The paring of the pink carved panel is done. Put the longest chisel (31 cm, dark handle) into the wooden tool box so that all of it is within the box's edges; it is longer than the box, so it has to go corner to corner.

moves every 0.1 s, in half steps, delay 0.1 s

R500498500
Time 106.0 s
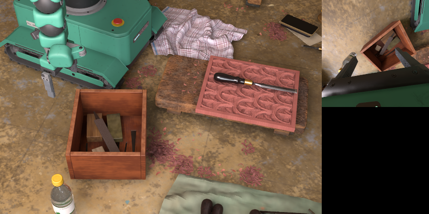C548 R428749498500600500544500590110e429625513

R500504502
R500518502e500522498
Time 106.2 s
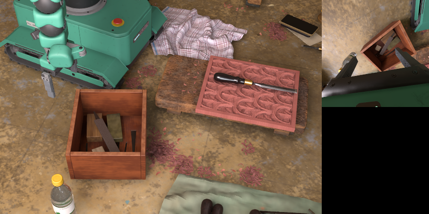C548 R428749498500600500544500590110e429625513

R500534500e502538500
R498542504e498544500
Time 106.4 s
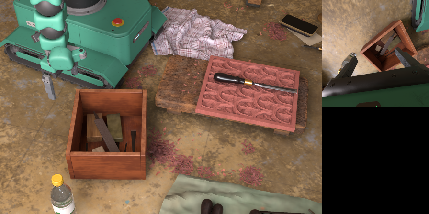C548 R428752498500600500544500590110e429627513

R500544502e490546496
R502540500e492540494
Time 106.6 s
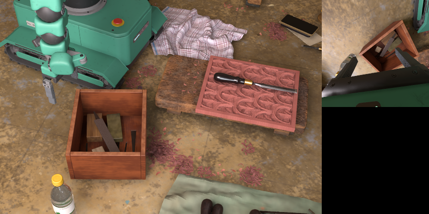C548 R428757498500600500544500590110e430632514

R500522500e492526496
R504506500e496508500
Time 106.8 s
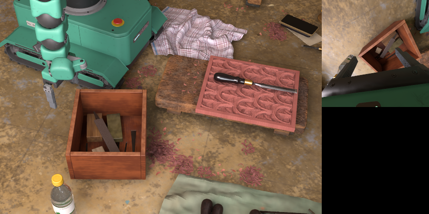C548 R428761498500600500544500590110e429637514

Re496500496
Re488500492
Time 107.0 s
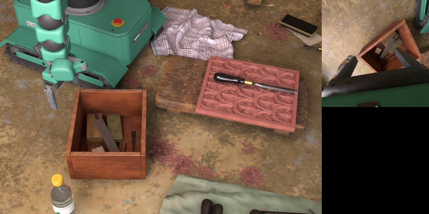C548 R428761498500600500544500590110e430638514

Re488502494
Re488500494
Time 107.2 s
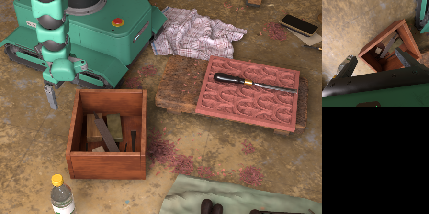C548 R428762498500600500544500590110e430638514

hold
hold
R516500506
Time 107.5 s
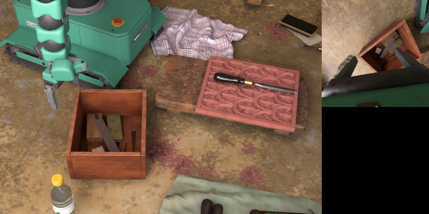C548 R428762498500600500544500590110e430638514

R534502514
R556506527498498500500
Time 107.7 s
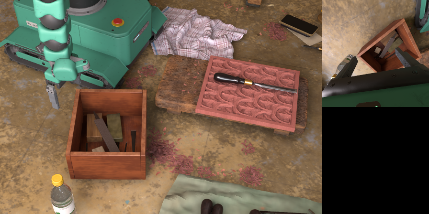C548 R431762499500600500544500590110e431638514

R574508537498496500496
R587510543498494500500
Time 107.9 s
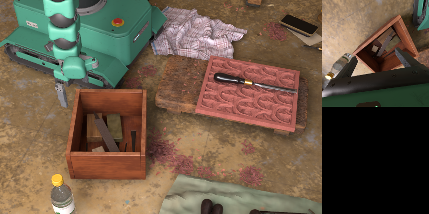C548 R438763502500600499543501590110e437638515

R594510541498494500491
R597512545498494498500
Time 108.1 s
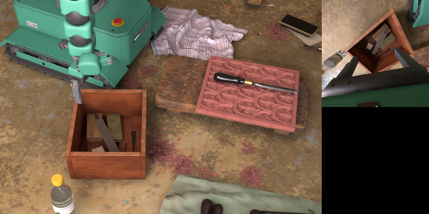C548 R448764507500600498541502591101e446639517

R595512543496494498493
R597512545496494498500
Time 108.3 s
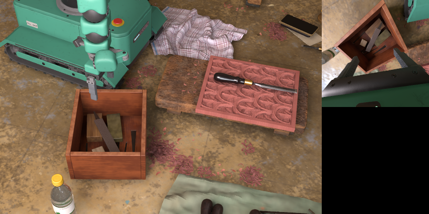C548 R459766512501600497539503592094e456640519

R597510543496494498493
R597510543498494498500
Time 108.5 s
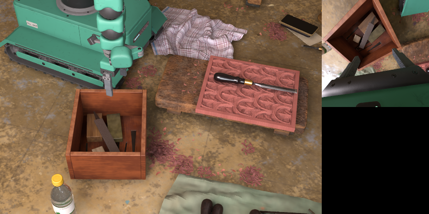C548 R470767517501600495537504593087e466641522

R597512545498492496492
R595512543496492496500
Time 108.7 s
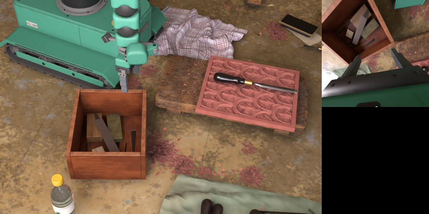C548 R481769521502600494534505594079e476643526

R597512543496492496493
R597512543498492496500
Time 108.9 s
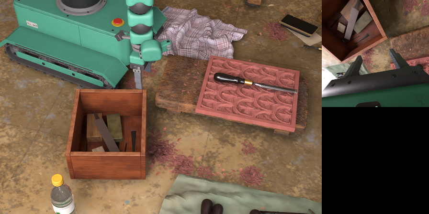C548 R492771526503600493531506595072e485645531

R597510543498492496493
R598508539498494494500
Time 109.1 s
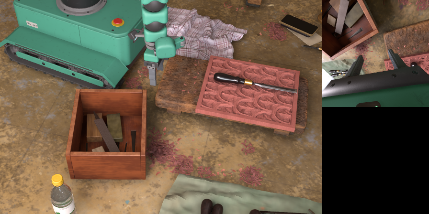C548 R502772532505600493529506596065e495646537

R600508539498494494494
R600510539498492494500
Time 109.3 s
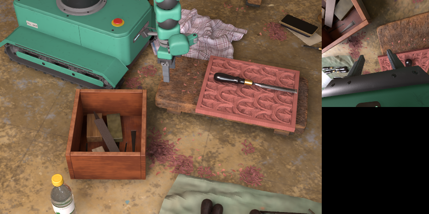C548 R513774536506599492527506596059e503648542

R594510539498494494495
R568506529498496496500
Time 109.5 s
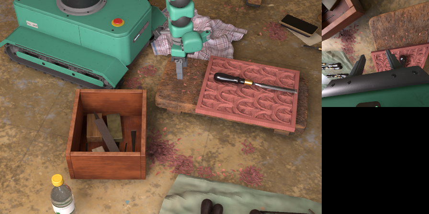C548 R524775541508599492524506597054e512650549

R544500515
R534498508
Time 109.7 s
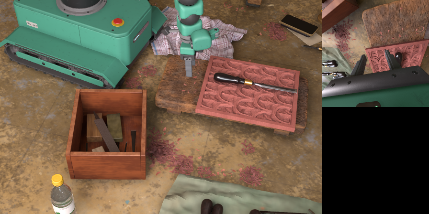C548 R530776544509599491522507597054e518651554

R534500510500498496500
R534502512
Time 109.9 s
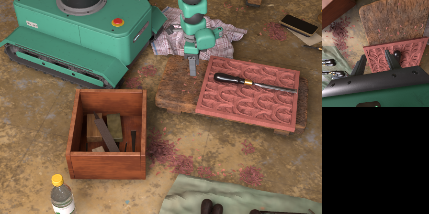C548 R534776545510599491522507597054e521652556

R534502512502498498500
R544502517502498498500
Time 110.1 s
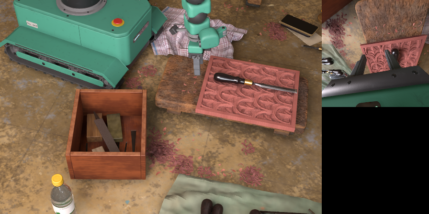C548 R537777547511599491521506597054e523652558

R570510529500498498500
R594520537500498498500
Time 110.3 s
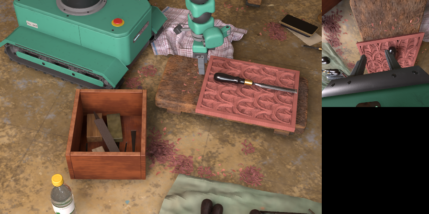C548 R543778550513599492521505598054e525653560

R598528537500498500500e553542553
R592540537e548558543
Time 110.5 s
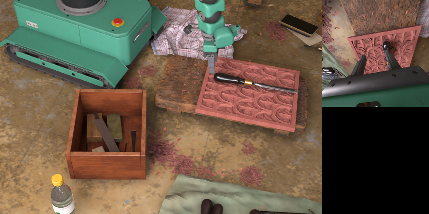C548 R552780553513599493520504598054e530656566

R590556537
R560552527
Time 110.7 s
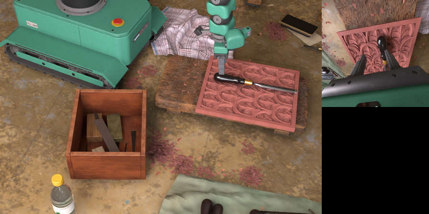C548 R562786557512599492519505598054e535661570

R528538508
R508526504
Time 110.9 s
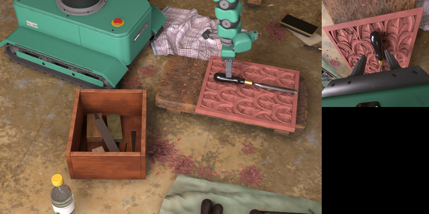C548 R567791558512599492519505598054e538669574

R504510500
hold
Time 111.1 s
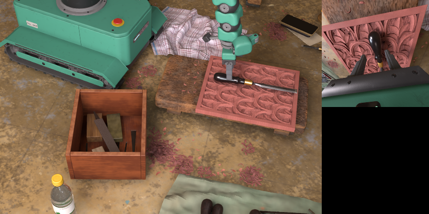C548 R567794559512599492520505598054e538673575

R500496500
hold
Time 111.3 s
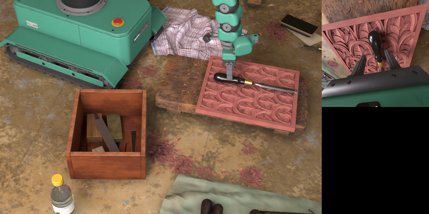C548 R567794559513599492520505598054e538673575

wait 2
R500496500
R500494500
hold
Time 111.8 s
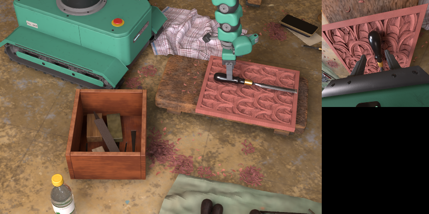C548 R567794559513599492520505598054e538673574

hold
hold
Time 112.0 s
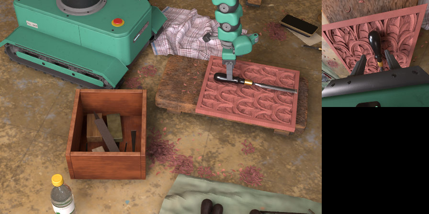C548 R567793559513599492520505598054e538673574

R506498502500500498497
R512500504500500496494
R514514504
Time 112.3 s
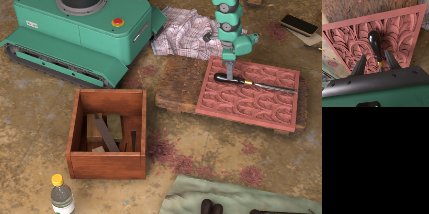C548 R568793559513599492520505598051e538673575

R514530502498498498497
R508536500
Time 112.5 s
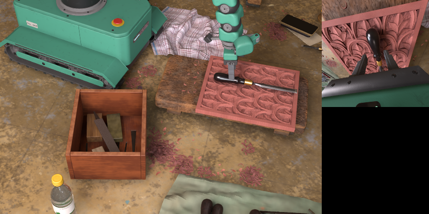C548 R570795559514599492520505598048e538675575

R506532498500500498500
R504522498
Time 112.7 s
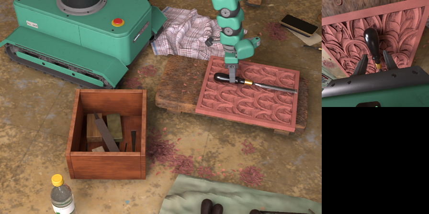C548 R571799559515599492519505598045e538680576

R502512498
hold
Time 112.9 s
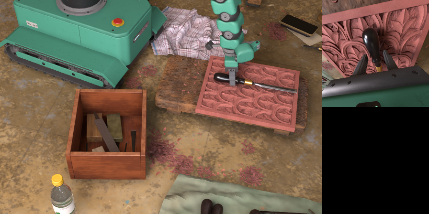C548 R571802559515599492519505598045e537684576

R500500500
R500498500500500500460
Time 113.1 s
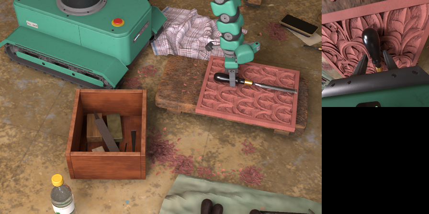C548 R571803559515599492519505598045e536685576

R500498500500500500460
R500496500500500500460
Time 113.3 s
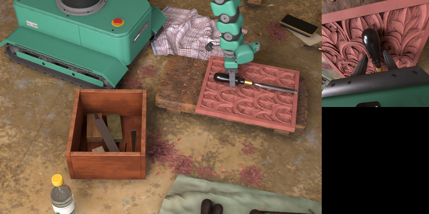C548 R571803559515599492519505598045e536685576

R500496502500500500472
hold
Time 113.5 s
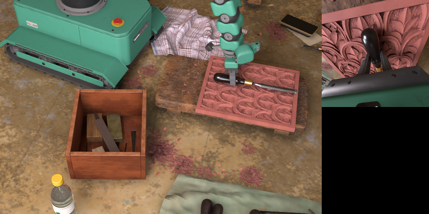C548 R571803559515599492519505598027e536685576

hold
hold
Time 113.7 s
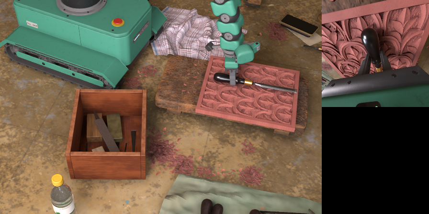C548 R571803559515599492519505598027e537685576

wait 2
R496482498
R490464496
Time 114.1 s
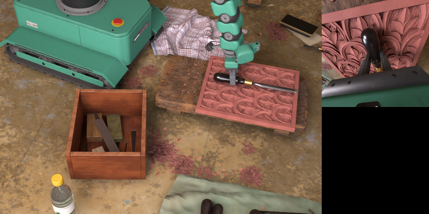C548 R571803559515599492519505598027e537685576

R478442490
R462428486
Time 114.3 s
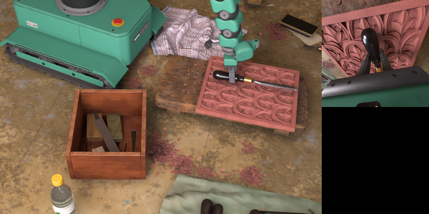C548 R570798558515598492519505598027e537681575

R440430479500504502500
R426438471500510502500
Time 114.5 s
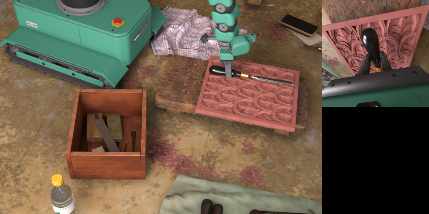C548 R565790556516598491520505598027e536672572

R410452469502514504500
R404462467502514504500
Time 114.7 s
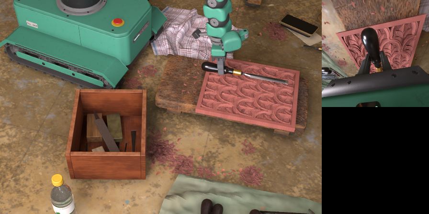C548 R558786554515598491523505597027e533663569

R400474467502516506500
R402482463502518504500
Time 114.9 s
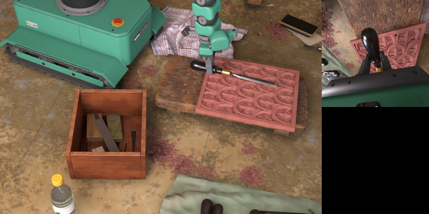C548 R545781549514599490529505595027e528658563

R396492463504520504500
R400494463504520504500
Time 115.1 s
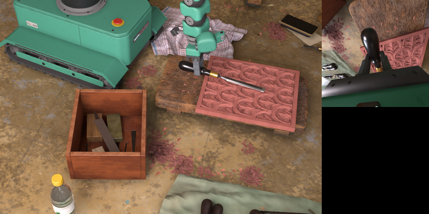C548 R534780545512599490536505593027e523655558

R400498463502522504500
R400498461502522504500
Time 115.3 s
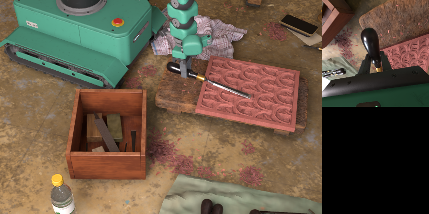C548 R523780542510599491543504590027e515655552

R398498465502522504500
R398498469502522504500
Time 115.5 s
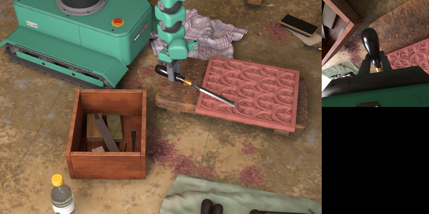C548 R512780537508599491551503586027e507654546

R396498469504522504500
R398498467504522504500
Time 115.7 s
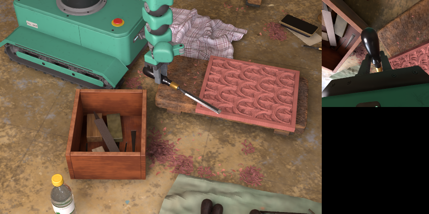C548 R500780534506599492558503582027e499654540

R400500469502520504500
R398500469502518502500
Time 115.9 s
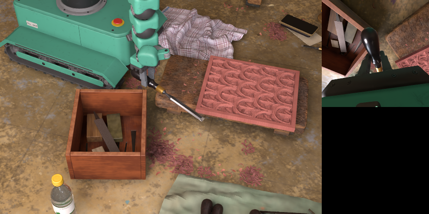C548 R489780530504600493564503577027e489654534

R398498471502518502500
R398498473502518504500
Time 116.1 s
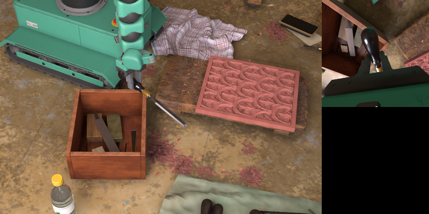C548 R478780527504600493569502572027e478655529

R398500475502516504500
R400500477502512502500
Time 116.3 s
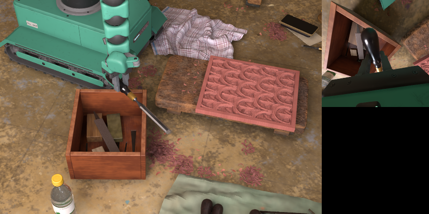C548 R467780524502600494574503567027e468654525

R412500479500508502500
R426500483500504502500
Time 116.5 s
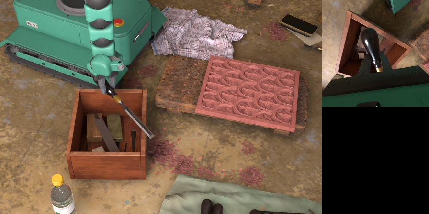C548 R456780522502600495577502564027e457655522

R446500487
R466498492
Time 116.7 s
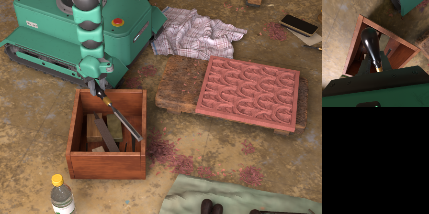C548 R449781520501600495577503563027e449655521

R484498496
hold
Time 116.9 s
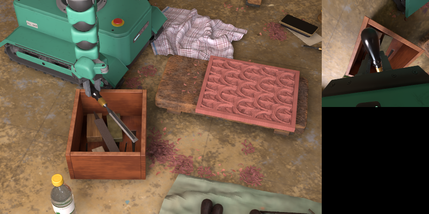C548 R446781519501600495577503564027e445655520

hold
R500496500
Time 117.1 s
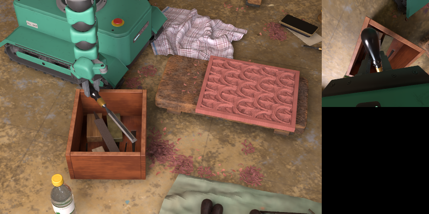C548 R445781519501600495577503564027e445655520

R500498500
R500506500
R500516500
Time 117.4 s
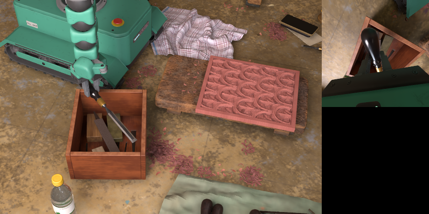C548 R445781519501600495577503564027e444655520

R502532496
R502546492498500500500
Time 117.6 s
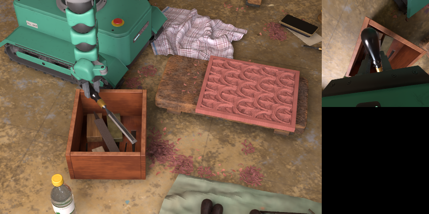C548 R445783519501600495577503564027e445658520

R504558494494500500500
R504566498492500498500
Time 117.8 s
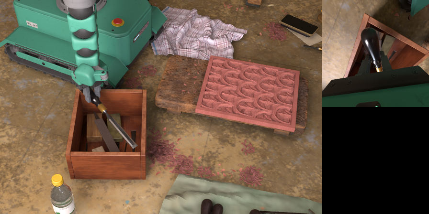C548 R446788518501600494577503564027e445663520

R504568496490498498500
R502566500492498498500
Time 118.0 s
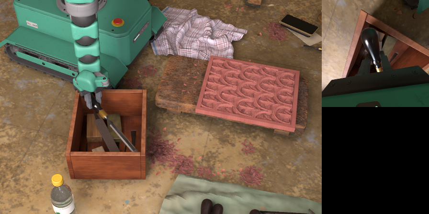C548 R446796517501600492577505563027e446671521

R500556502492500500500
R500546504494500500500
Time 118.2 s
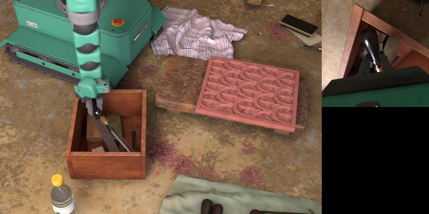C548 R446804517501599489577506564027e447679522

R500530502
R500518502498500498500
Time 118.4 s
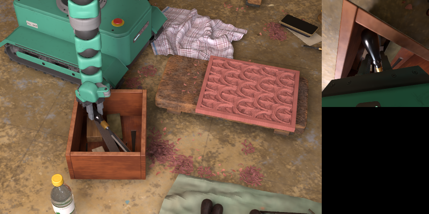C548 R446810517501599487577507564027e447684524

R500508504
R500500502
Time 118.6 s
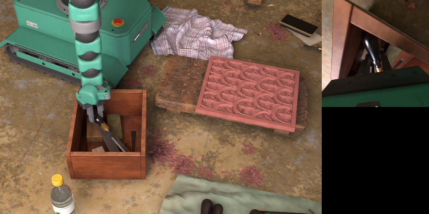C548 R446812517502599486577507564027e447687524

hold
hold
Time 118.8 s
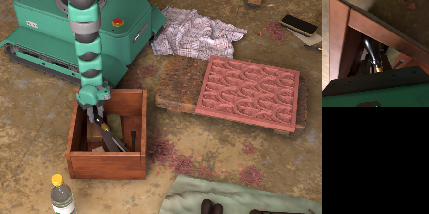C548 R446813518502599486577507564027e447687525

hold
R500502500
R500506500
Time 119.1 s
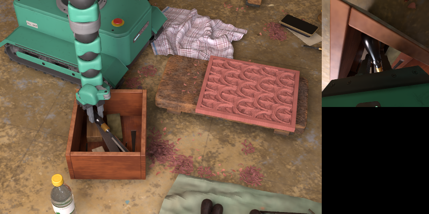C548 R446813518502599486577507564027e446687525

R500508500
R500506498
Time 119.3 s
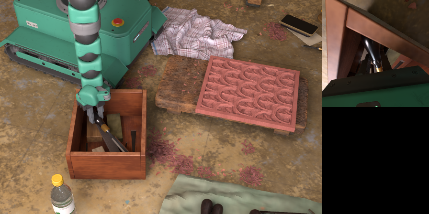C548 R446814518502599486577507564027e446689525

R500496500
hold
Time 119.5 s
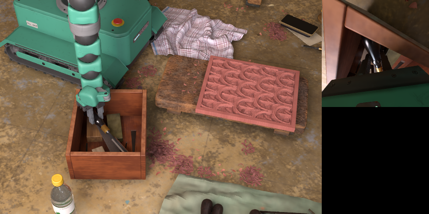C548 R446815518502599486577507563027e446689525

R500496500
hold
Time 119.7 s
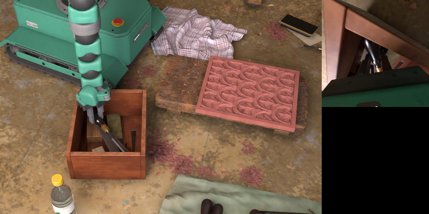C548 R446814518502599486577507564027e446689525

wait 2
R500498500500500500510
hold
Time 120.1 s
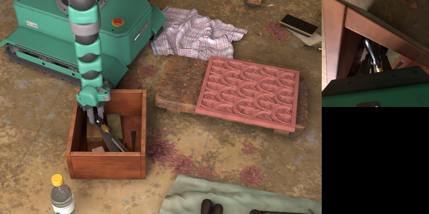C548 R446814518502599486577507564027e446689525

hold
hold
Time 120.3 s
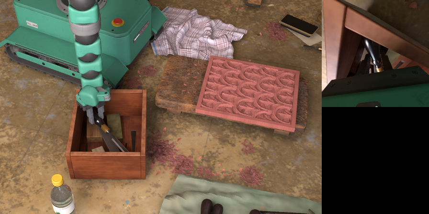C548 R446814518502599486577507564037e446689525

hold
R500490498
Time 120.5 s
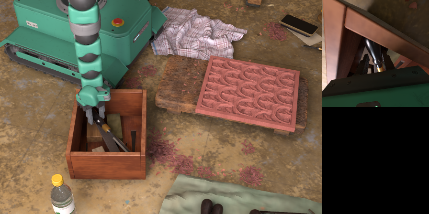C548 R446814518502599486577507564037e446689525

R500476498
R500456500
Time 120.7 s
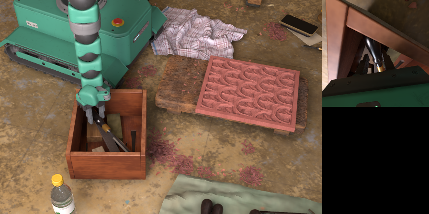C548 R446813517502599486577507564037e446688525

R498436502
R500418502
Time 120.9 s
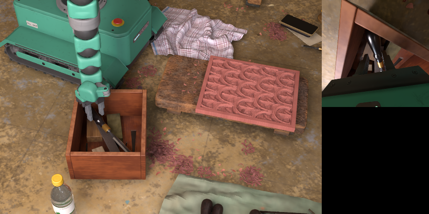C548 R446807518502599486577507563037e446684524

R502404496
R502408502
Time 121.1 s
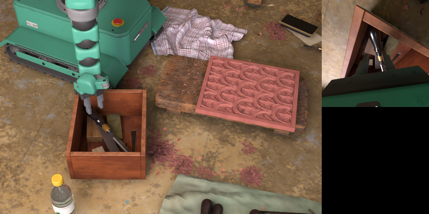C548 R446798518502599486577508563037e446675523

R500420502502500502540
R500440502502500502540
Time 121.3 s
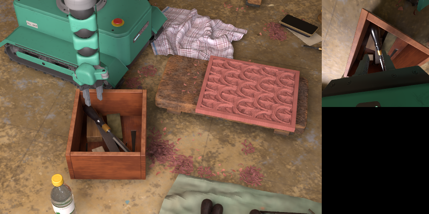C548 R446788518502599485577508563037e445665522

R500460502502500500540
R498478502502500500533
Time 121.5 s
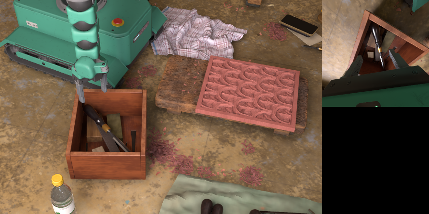C548 R446782518502599485577508563077e444658522

R498492500
hold
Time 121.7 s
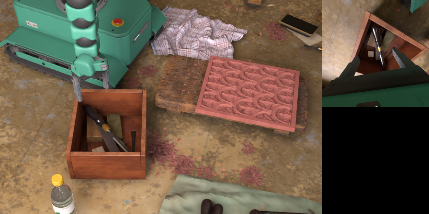C548 R446780518502599486577508564109e443656522

R500498500500500500500
hold
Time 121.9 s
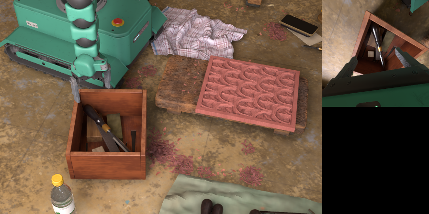C548 R446781517502599486577508564110e443656522

hold
hold
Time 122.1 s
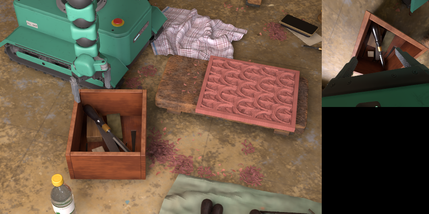C548 R446780517502599486577508564110e443655522

hold
hold
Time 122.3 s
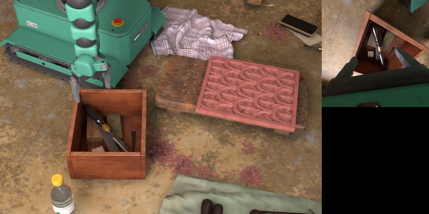C548 R446780517502599486577508564110e443656522

hold
hold
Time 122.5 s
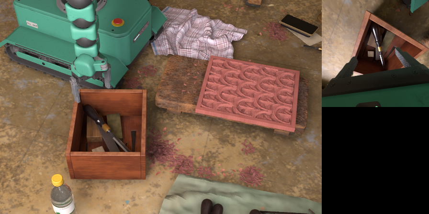C548 R446780517502599486577508564110e443656522

done
